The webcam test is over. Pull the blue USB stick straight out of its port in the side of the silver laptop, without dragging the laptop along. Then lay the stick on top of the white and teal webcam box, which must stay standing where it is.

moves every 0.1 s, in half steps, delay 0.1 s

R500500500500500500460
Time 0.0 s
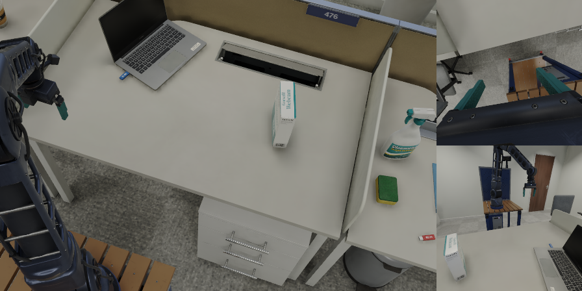C559 R391770435500600500595500469110e420639336

R505500517500500500460
R513500541500500500460
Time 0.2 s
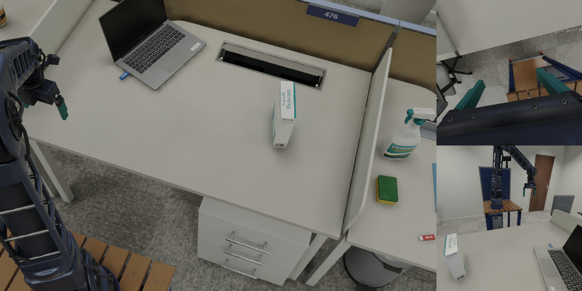C559 R391770435500600500595500469106e420639336

R522504574500502500460
R531508601500504500466
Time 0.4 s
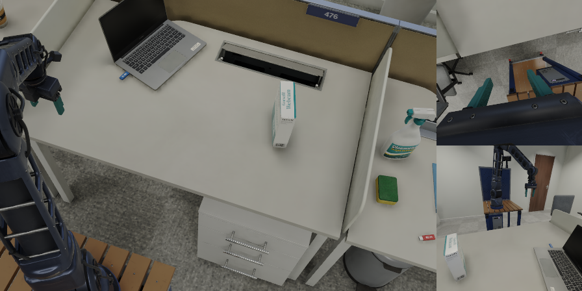C559 R392770439500600500595500469070e420640338

R536514622500508500500
R538520629500510500500
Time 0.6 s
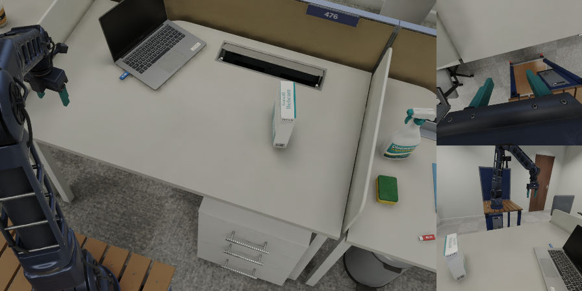C559 R395770448500600500595500467062e419641345

R536528630500512500500
R534536628500512500500
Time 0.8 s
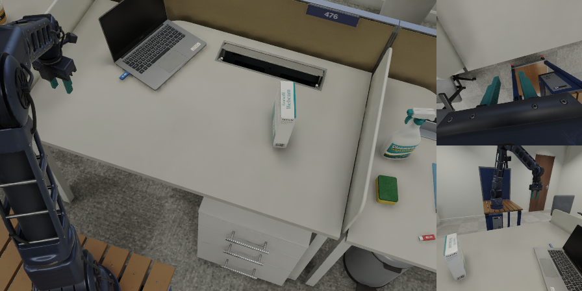C559 R399772460500600499593500464040e418644355

R533544625502512501500
R532550622503514499500
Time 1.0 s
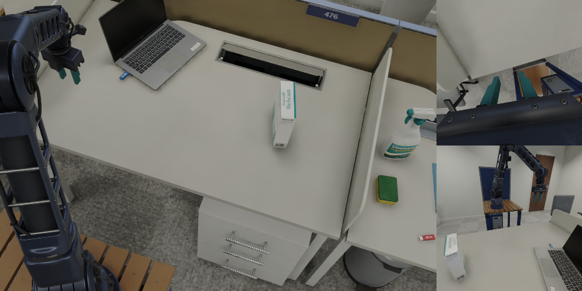C559 R402776472500600499592500461040e417648365

R531558618503514499500
R528566615500514500500
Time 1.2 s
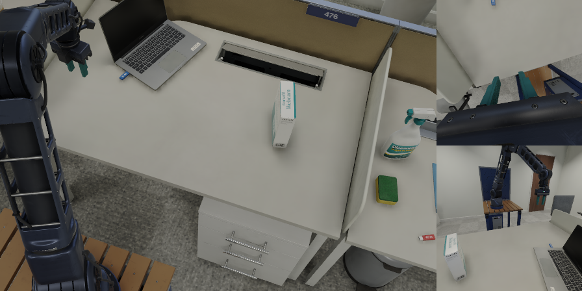C559 R405780483500600500590500457040e416652376

R530574611502514501500
R529582606502514501500
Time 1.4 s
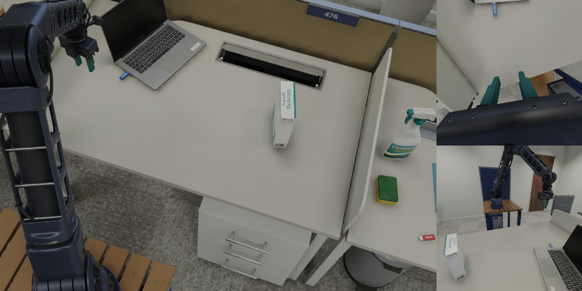C559 R408786493500600499588500453040e416658386

R530588598503514499500
R531594595500514500500
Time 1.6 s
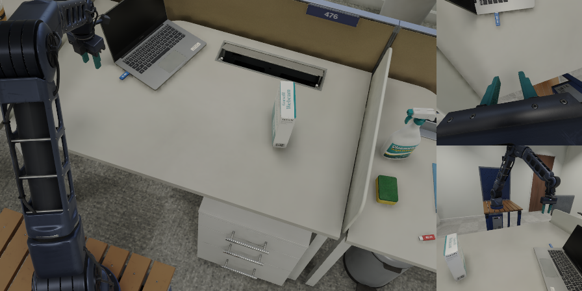C559 R411794502500600500586500449040e416664396

R530600588502514501500
R532604582502512501500
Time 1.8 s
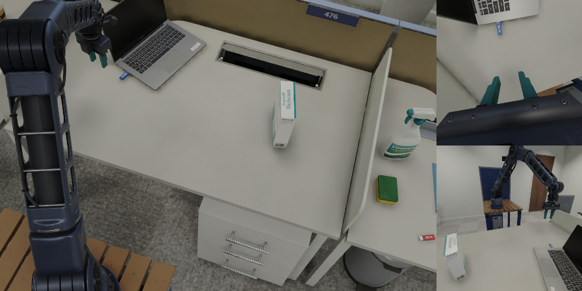C559 R414802511500600499584500445040e416672405

R530608575503510499500
R533612572503508499500
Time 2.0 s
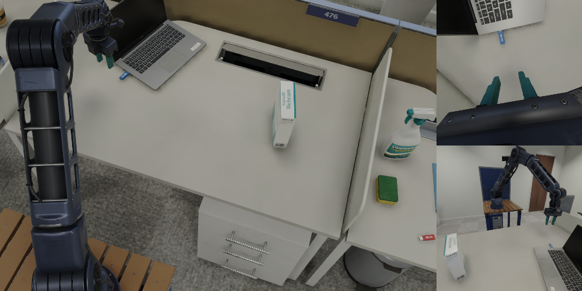C559 R416812518500600499582500442040e417680413

R532608563
R530600551
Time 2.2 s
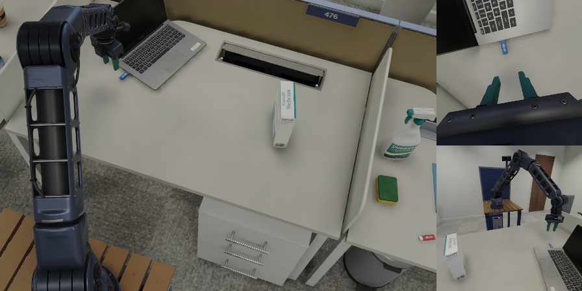C559 R420822524500600500580500440040e417688421

R524582541
R519562530500500500500
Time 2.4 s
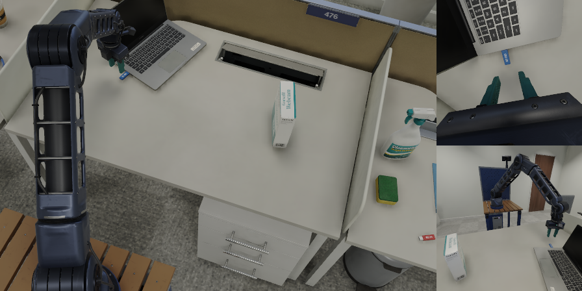C559 R422831529500600500580500440040e419696427

R513538517
R505518508
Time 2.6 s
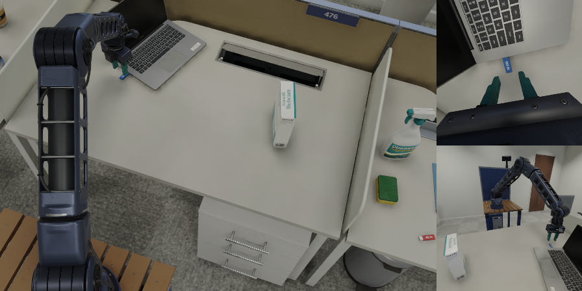C559 R424836532500600500580500440040e420702430

hold
hold
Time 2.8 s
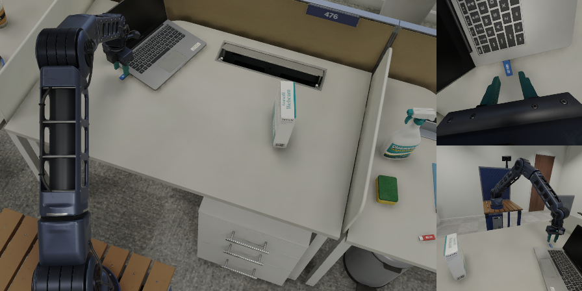C559 R425837532500600500580500440040e420704432

hold
R499510502
R502522505
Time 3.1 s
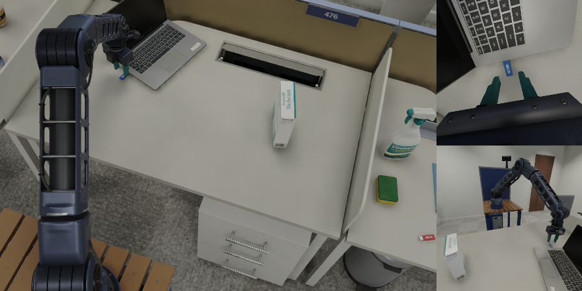C559 R424838532500600500580500440040e420704432

R502534505
R502534505
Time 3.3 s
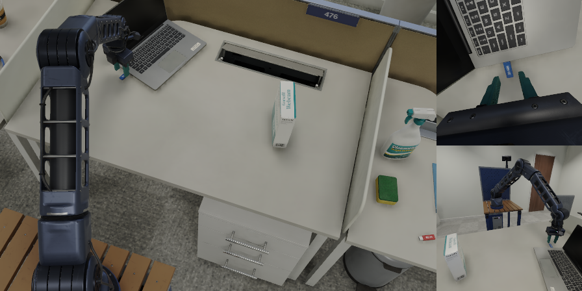C559 R425840533500600500580500440040e420705432

R501532503
R502528501
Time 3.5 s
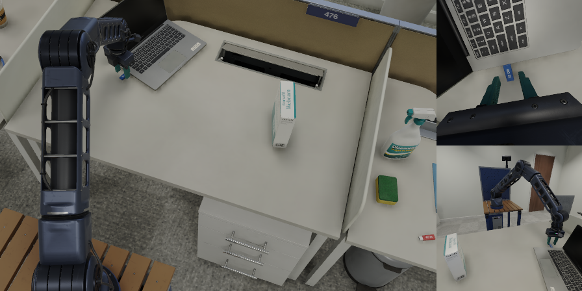C559 R425843533500600500580500440040e421708434

R500522500
R500514500
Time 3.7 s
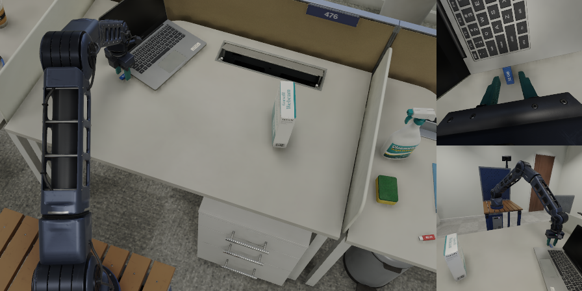C559 R425846533500600500580500440040e421709435

hold
hold
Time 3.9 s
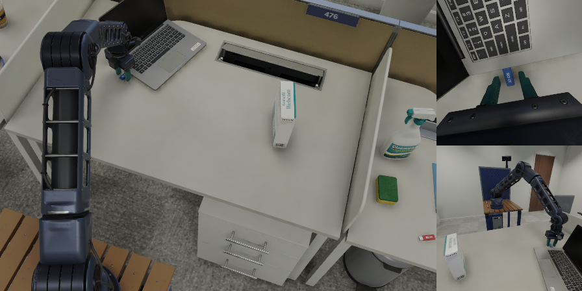C559 R425847533500600500580500440040e421710435

hold
R500500500500502500460
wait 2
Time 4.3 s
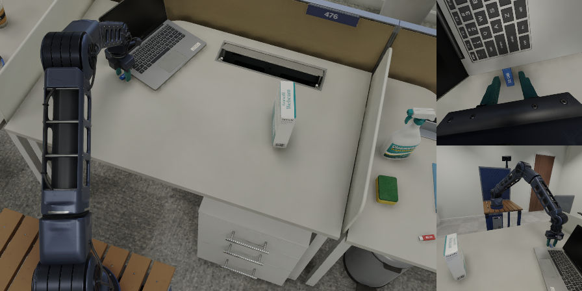C559 R425847533500600500580500440040e421710435

hold
hold
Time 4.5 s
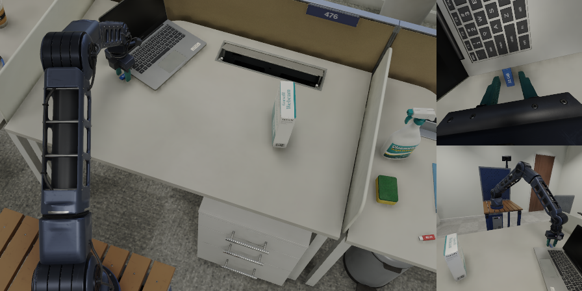C559 R425847533500600500579500439040e421710435

hold
hold
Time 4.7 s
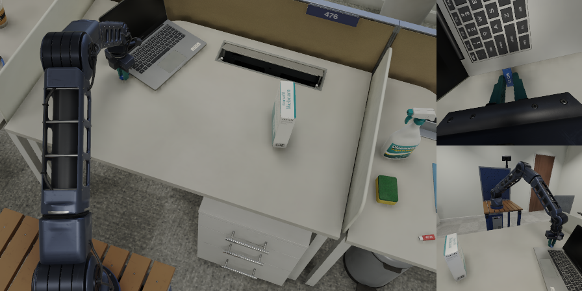C559 R425847533500600500579500439016e421710435

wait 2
R498504499
R499508497
R498508495
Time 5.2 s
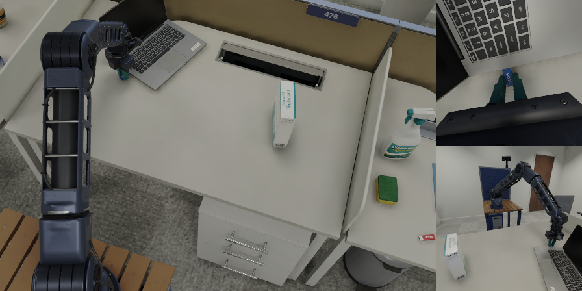C559 R425847533500600500579500439016e420710435

R496508494
R493508491
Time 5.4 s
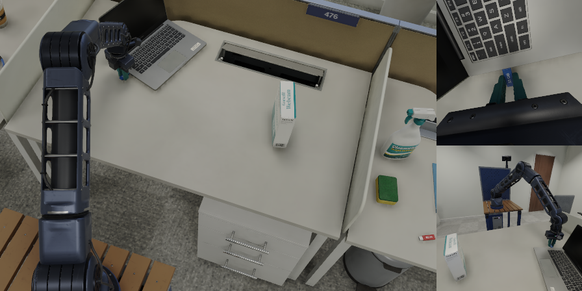C559 R425847533501600501579500439016e420710435

R491508488
hold
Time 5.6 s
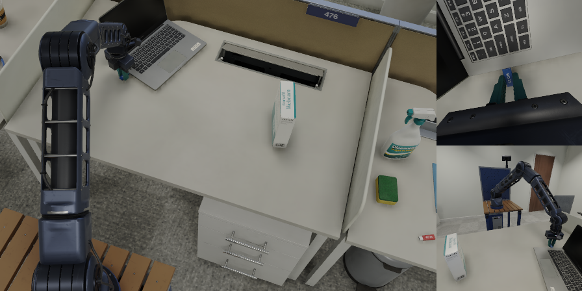C559 R425847533501600501579500439016e420710435

R491506488
R490504486
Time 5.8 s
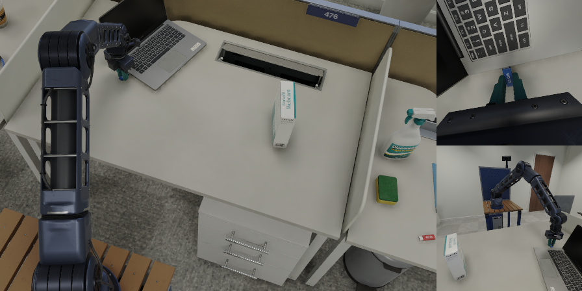C559 R425847533501600502579500439016e420709435

R488500485
R488500485
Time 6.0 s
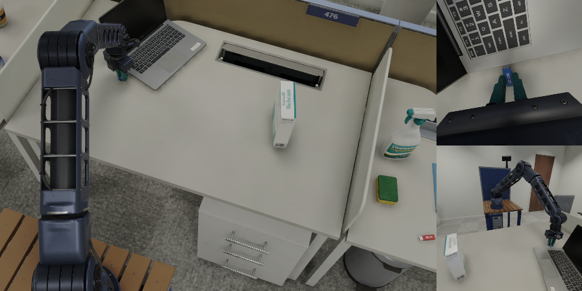C559 R424847531501600501579500439016e419709434

R488498485
R488496485
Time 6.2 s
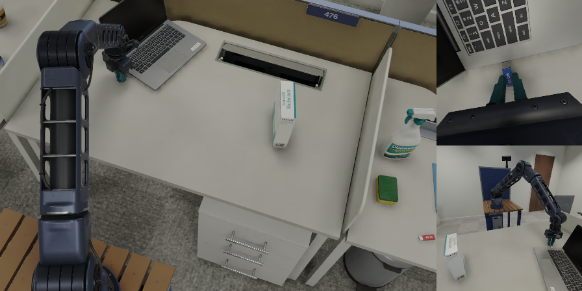C559 R423847530500600500579500439016e419709434

R490498486
R495500492
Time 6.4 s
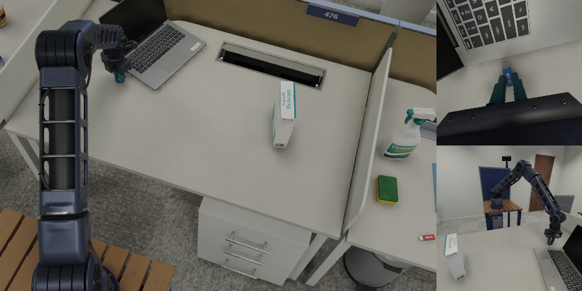C559 R422847529500600500579500439016e419707433

R498500495
hold
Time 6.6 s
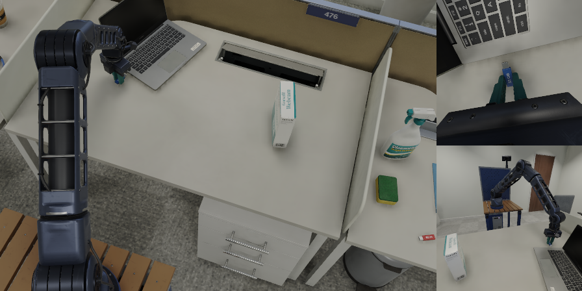C559 R421847528500600500579500439016e418707433

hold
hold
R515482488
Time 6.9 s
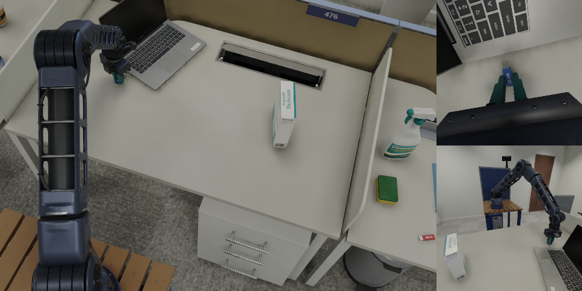C559 R421847528500600500579500439016e418707433

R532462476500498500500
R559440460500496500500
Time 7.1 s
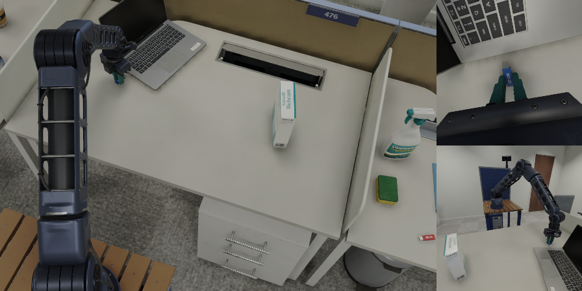C559 R422846527500600500579500439016e418706433

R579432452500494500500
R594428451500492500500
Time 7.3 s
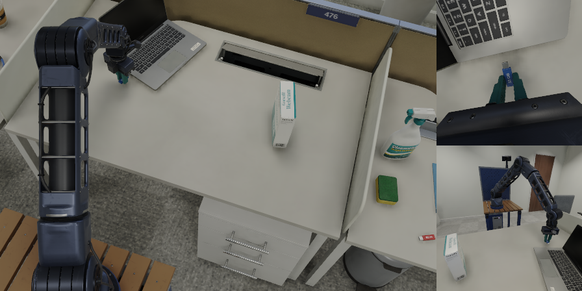C559 R428840523500600500580500440017e421701430

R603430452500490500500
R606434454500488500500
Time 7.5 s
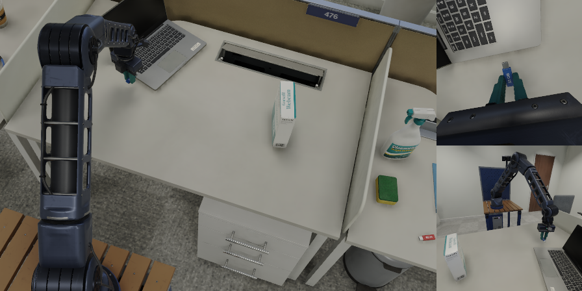C559 R436834519500600501582500443017e426694425

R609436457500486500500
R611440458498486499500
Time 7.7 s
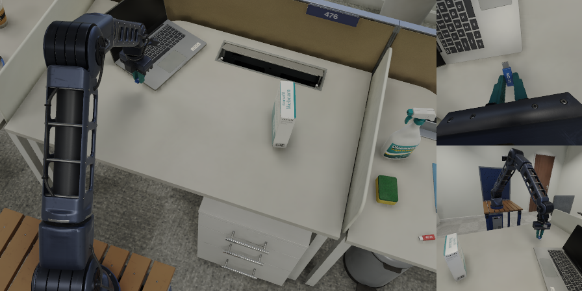C559 R446828514500600501584500446017e431688421

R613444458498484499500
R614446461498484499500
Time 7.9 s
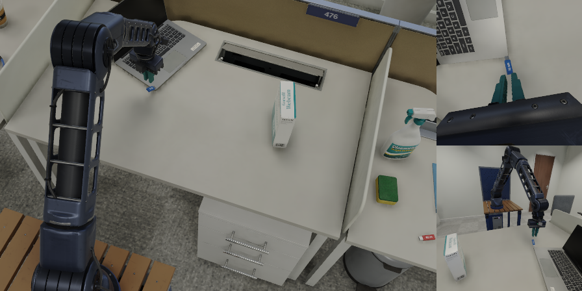C559 R456822510500600500586500450000e437684417

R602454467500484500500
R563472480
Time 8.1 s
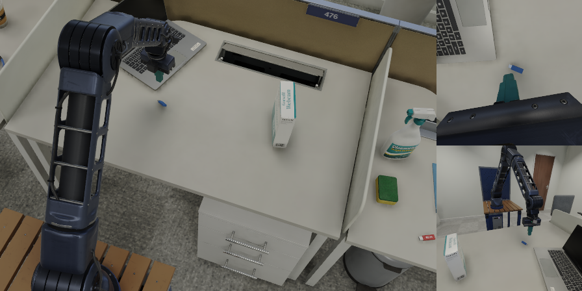C559 R466818507500600500589500454000e443681413

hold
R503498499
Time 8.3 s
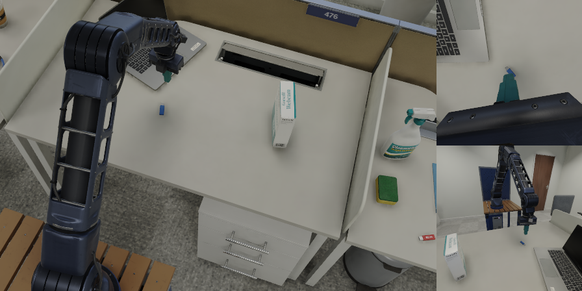C559 R472815505500600501590500457000e447678410

R500500500500500500540
R493506491500496500500
R485518477500490500500
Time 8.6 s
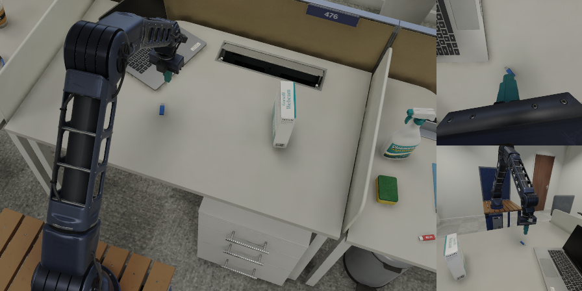C559 R472815505500600500590500457000e447678410

R478534466500480500500
R479548465500468500500
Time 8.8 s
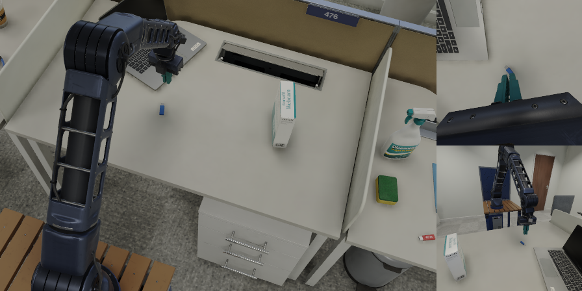C559 R471816503500600501591500459015e447678409

R482558468500460500500
R485560471498456499500
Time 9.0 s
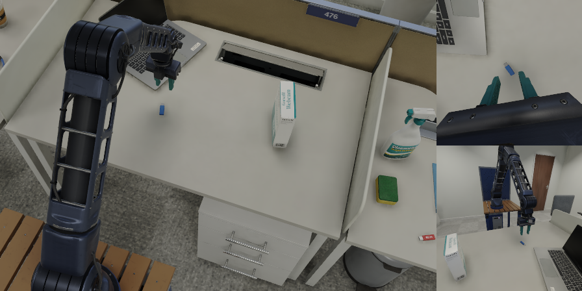C559 R468820500500600501595500468040e448678409

R485562477498458499500
R488562481500462500500
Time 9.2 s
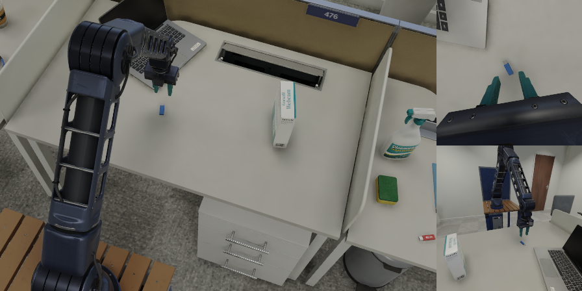C559 R467826497500600500598500481040e449679410

R491560484500472500500
R493552489500484500500
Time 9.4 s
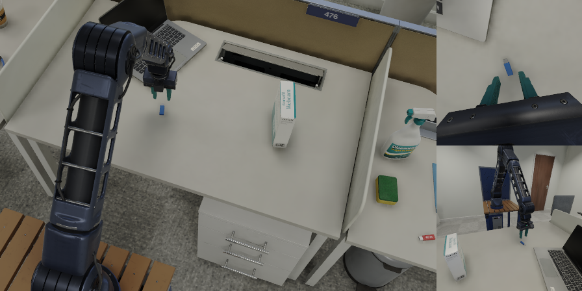C559 R466832496500600500600500493040e451681412

R495536496
hold
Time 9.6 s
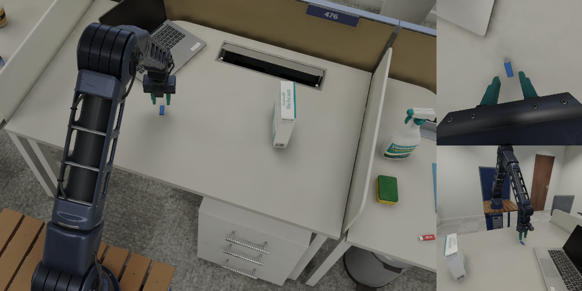C559 R465837495500600500600500500040e452683413

R500506500
hold
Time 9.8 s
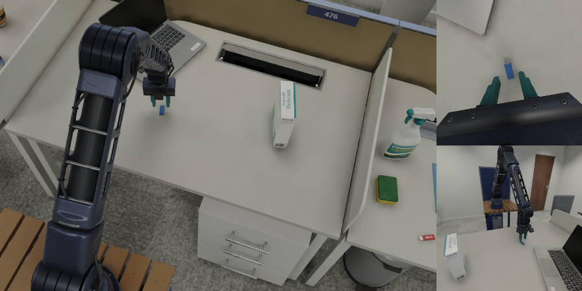C559 R465839494500600500600500500040e452685415

hold
R500500500
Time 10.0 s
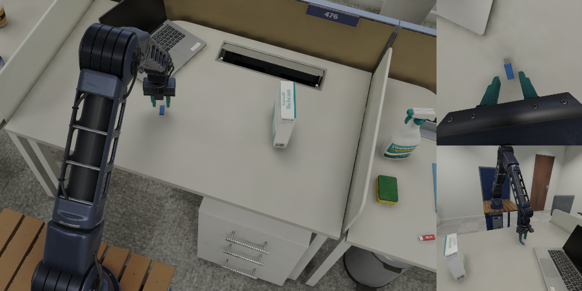C559 R465839494500600500600500500040e452685415

R501508498
R501520498
R501528498
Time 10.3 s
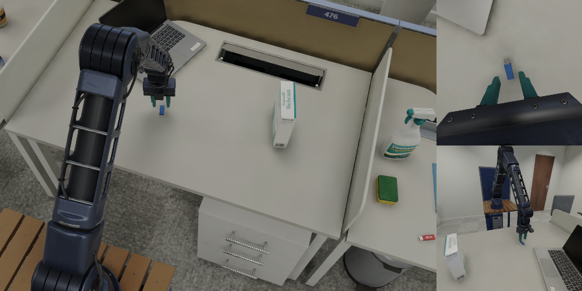C559 R465840494500600500600500500040e452685415

R501532498
R501528498500502500500
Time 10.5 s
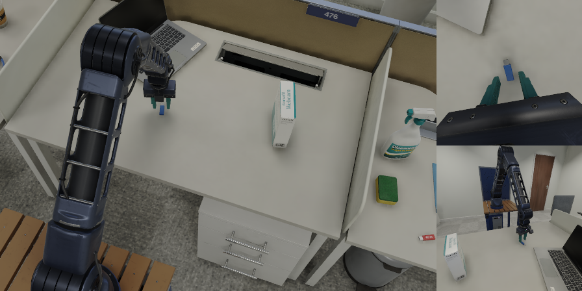C559 R465842494500600500600500500040e453686416

R500526500
R500518500
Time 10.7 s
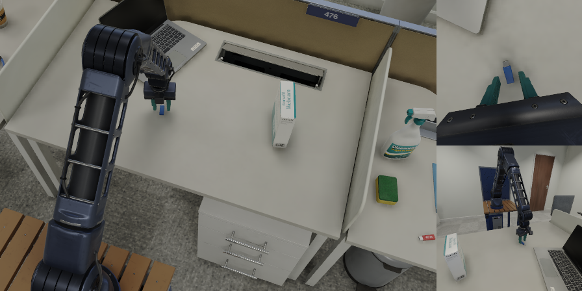C559 R465845494500600500600500500040e453688417

R500512500
R500506500
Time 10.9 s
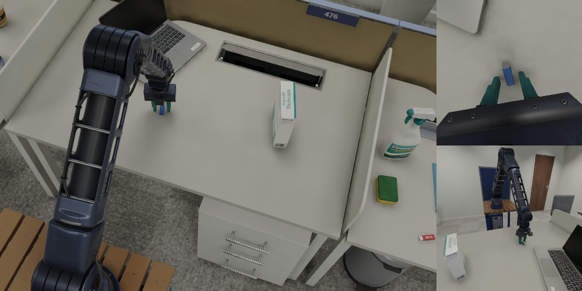C559 R465847494500600500600500499040e453689418

hold
R500500500500500500460
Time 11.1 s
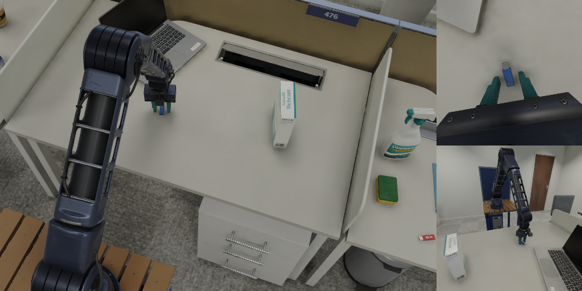C559 R465848494500600500600500499040e453690419

hold
hold
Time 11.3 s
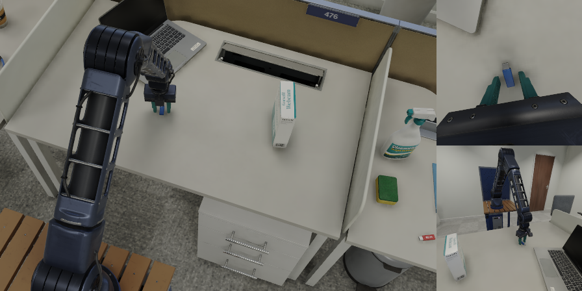C559 R465848494500600500600500499040e453690419

hold
hold
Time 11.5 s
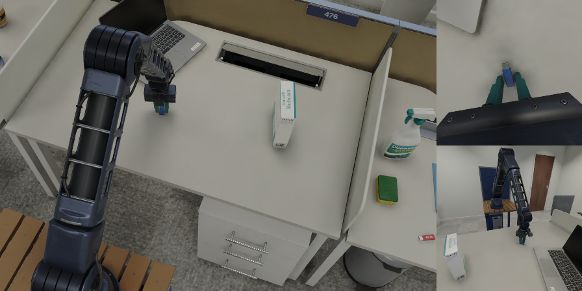C559 R465848494500600500600500499017e453690419

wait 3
R514480497
R533456491
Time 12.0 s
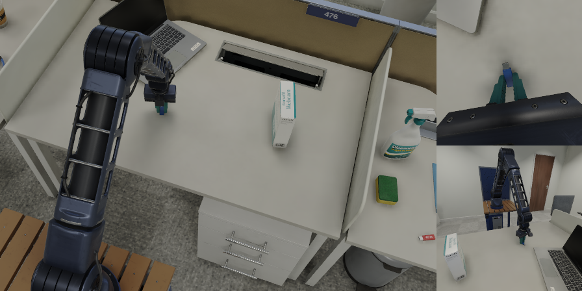C559 R465848494500600500600500499016e453690419

R561430486
R579416482
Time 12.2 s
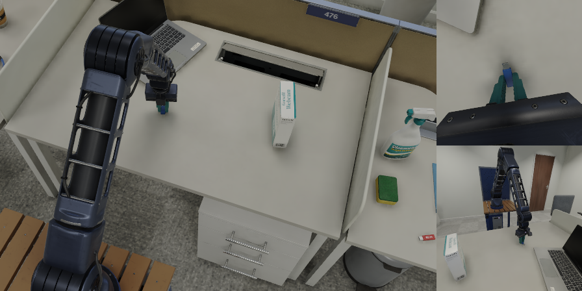C559 R468845493500600500600500499016e454688417

R592412480
R600412481500502500500
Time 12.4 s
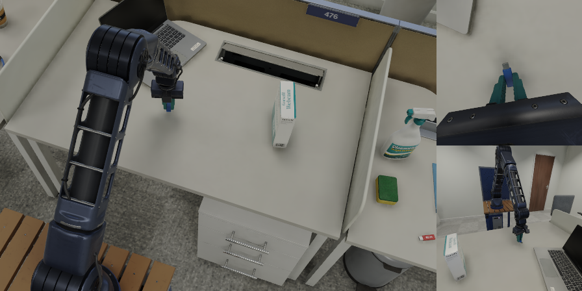C559 R474838492500600500600500499016e457684412

R606418483
R608422484500504500500
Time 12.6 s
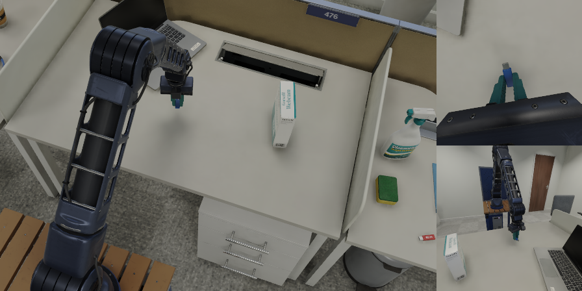C559 R483829490500600500600500499016e461680407

R610426485
R612430484
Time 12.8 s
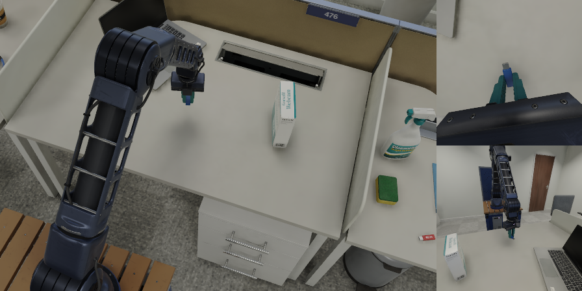C559 R493822489500600500600500498016e465677402

R614430484500502500500
R616434485500504500500
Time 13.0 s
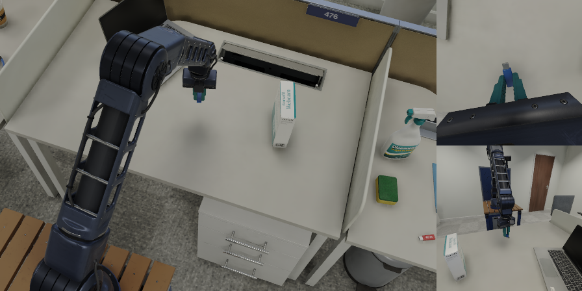C559 R503816487500600500600500497016e469675399

R618438486
R618442486498504499500
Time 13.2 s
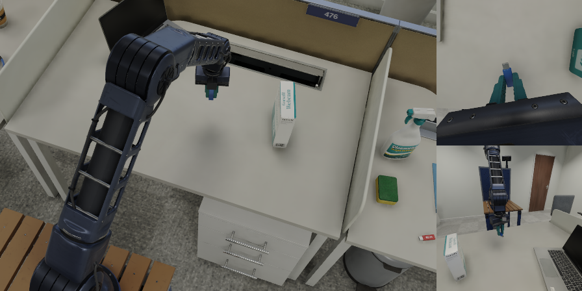C559 R513810486500600500600500496016e472674395

R621444484
R621448484500504500500
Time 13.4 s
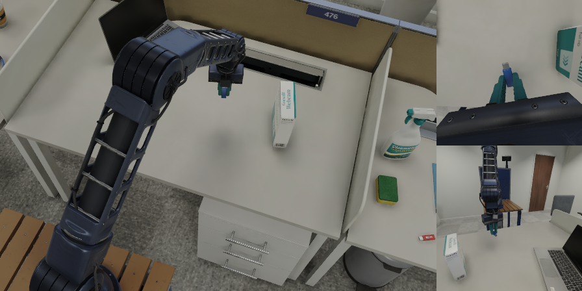C559 R524804484500600500600500495016e476674393

R625452484
R624458486
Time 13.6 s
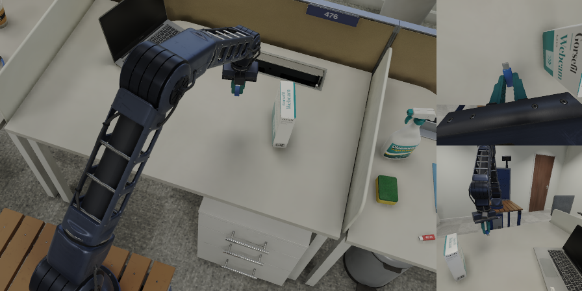C559 R535799483500600500600500494016e480675391

R629466485
R629476485500502500500
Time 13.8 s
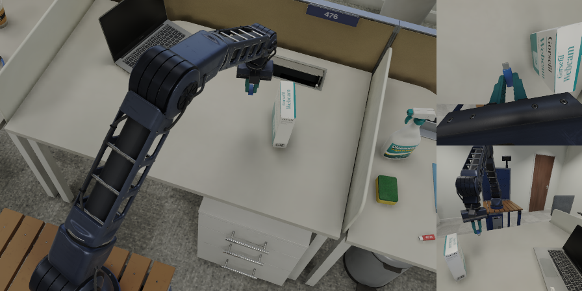C559 R546795481500600500600500494016e485676390

R620494486
R602510488
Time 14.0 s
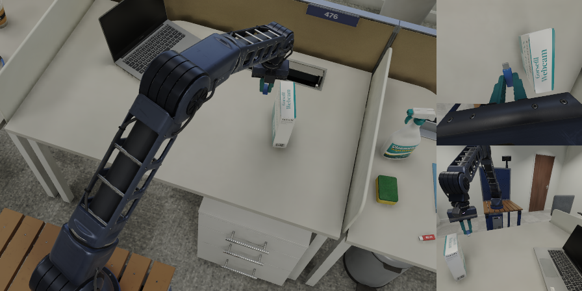C559 R558793480500600500600500493016e490680389

R576524491
R551528493
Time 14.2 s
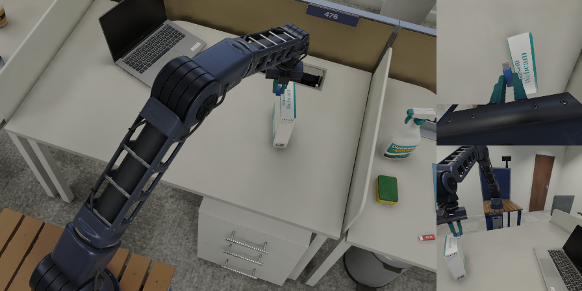C559 R568793479499600500600501493016e496684390

R525520496
hold
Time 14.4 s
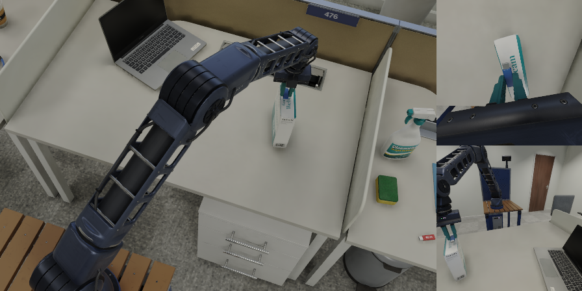C559 R573796478499600500600501493016e499687390

hold
R500500500
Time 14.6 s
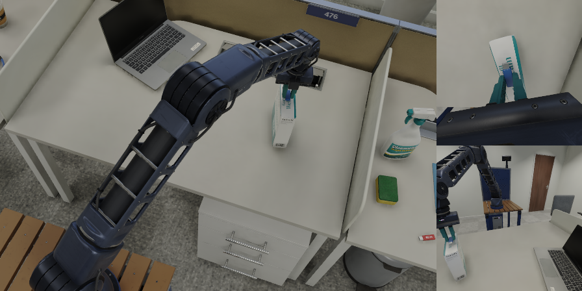C559 R574797477500600500600500493016e500688391

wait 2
R500504500
R500508500
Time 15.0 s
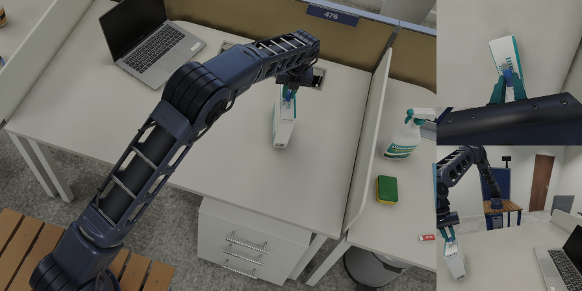C559 R574797477500600500600500493016e500688391

R500512500
R500510500
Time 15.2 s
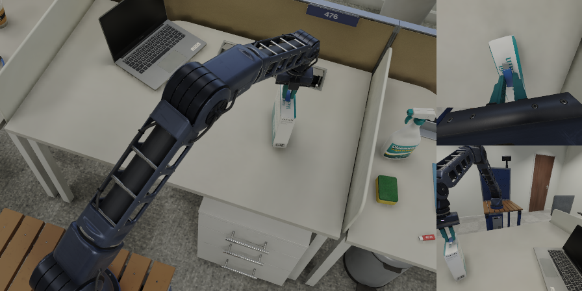C559 R574798478500600500600500493016e500688391

R500510500
R500508500
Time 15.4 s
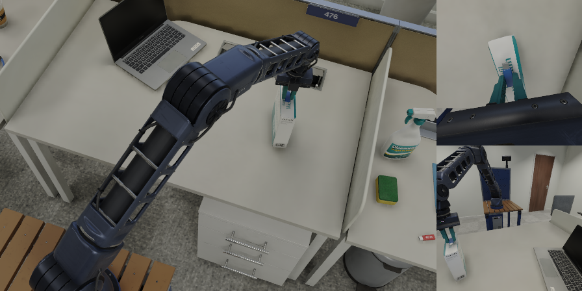C559 R574799478500600500600500493016e500689391

R500508500
R500506500
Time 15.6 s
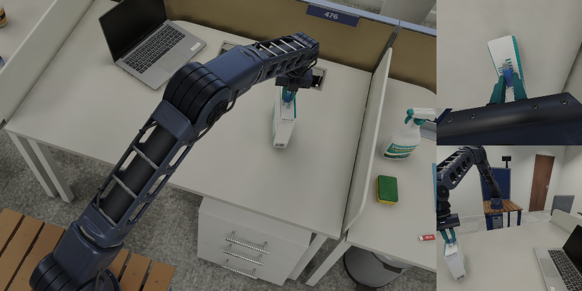C559 R574800478500600500600500493016e500689391

R500506500
R500500500
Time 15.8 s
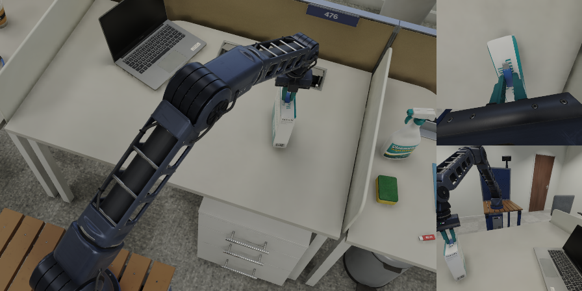C559 R574800478500600500600500493016e500689391

hold
hold
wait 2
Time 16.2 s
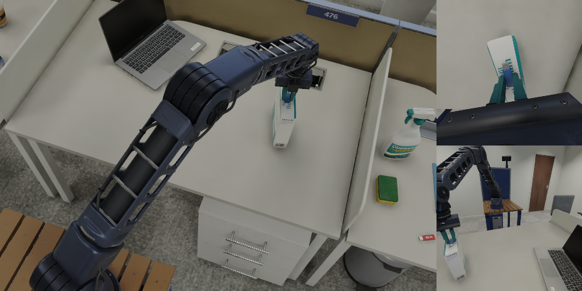C559 R574800477500600500600500493016e500689391

hold
R500500500500500500518
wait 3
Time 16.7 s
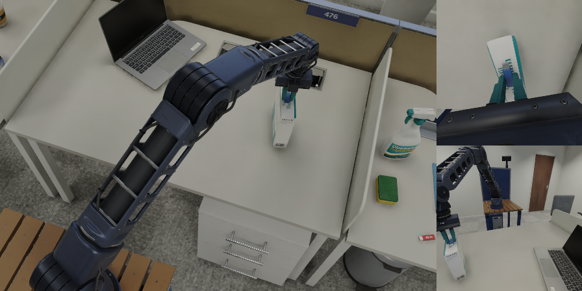C559 R574800478500600500600500493016e500689391

hold
hold
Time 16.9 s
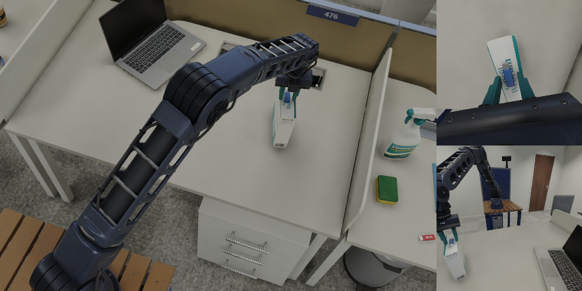C559 R574800478500600500600500493034e500689391

R500494500500500500516
R500482500
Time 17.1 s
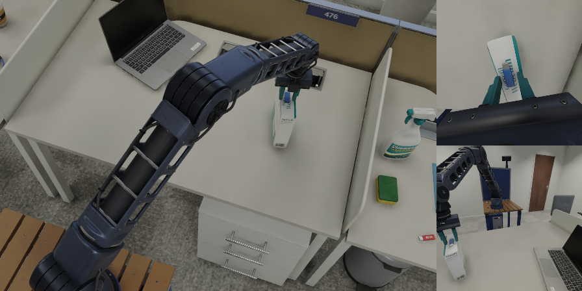C559 R574800478500600500600500493034e500689391

R500462500500500500540
R498436499500500500540
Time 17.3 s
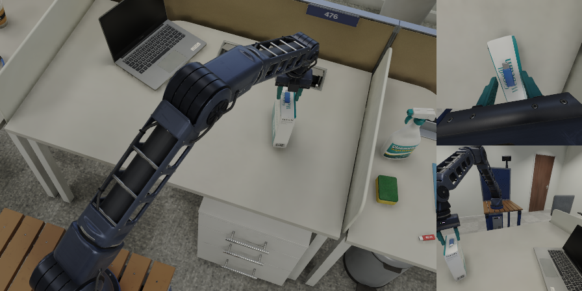C559 R574799478500600500600500493050e500689391

R498414499500500500539
R500400500
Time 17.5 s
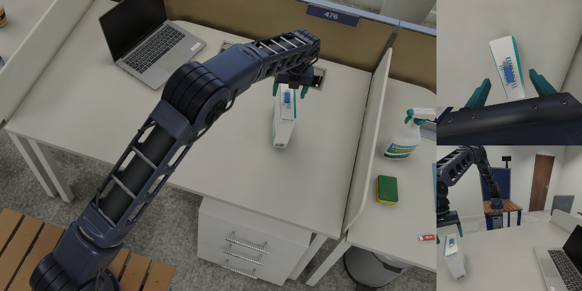C559 R574795478500600500600500493090e499687390

R500400500
R500412500
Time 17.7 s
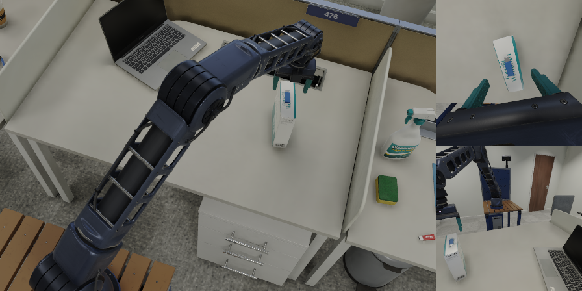C559 R574786478500600500600500493090e497684388

R500438500
R500464500
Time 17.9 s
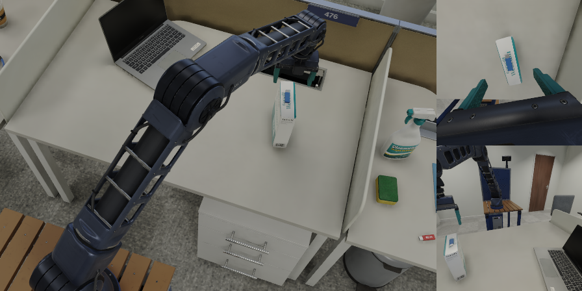C559 R574777477500600500600500493109e496682387

hold
hold
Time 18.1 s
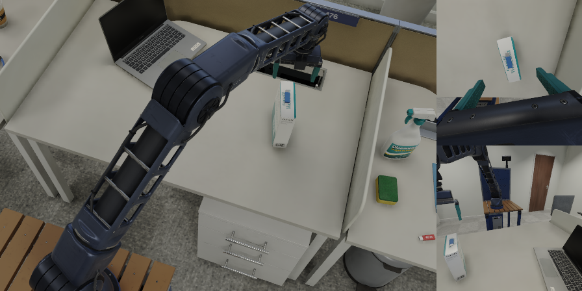C559 R574773478500600500600500493110e495681386

hold
hold
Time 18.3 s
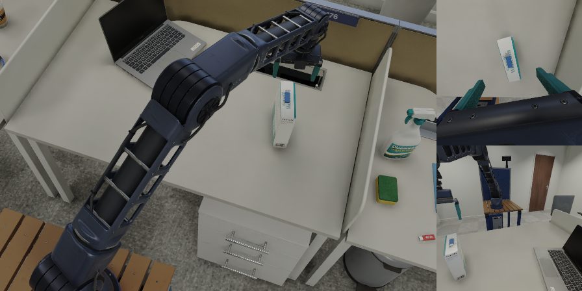C559 R574773477500600500600500493110e495681386

hold
hold
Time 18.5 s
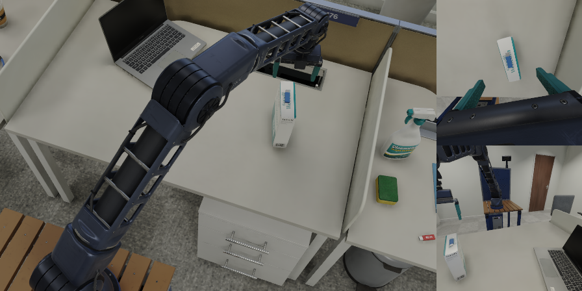C559 R574773477500600500600500493110e495681386

hold
hold
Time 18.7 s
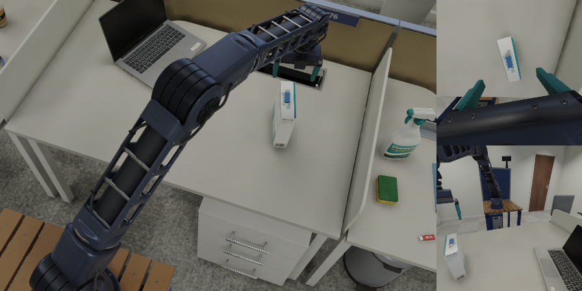C559 R574773477500600500600500493110e495681386

hold
hold
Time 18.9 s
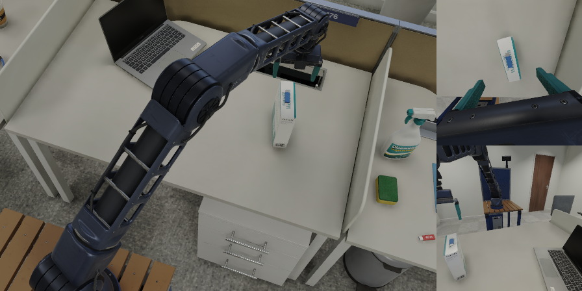C559 R574773477500600500600500493110e495681386

done
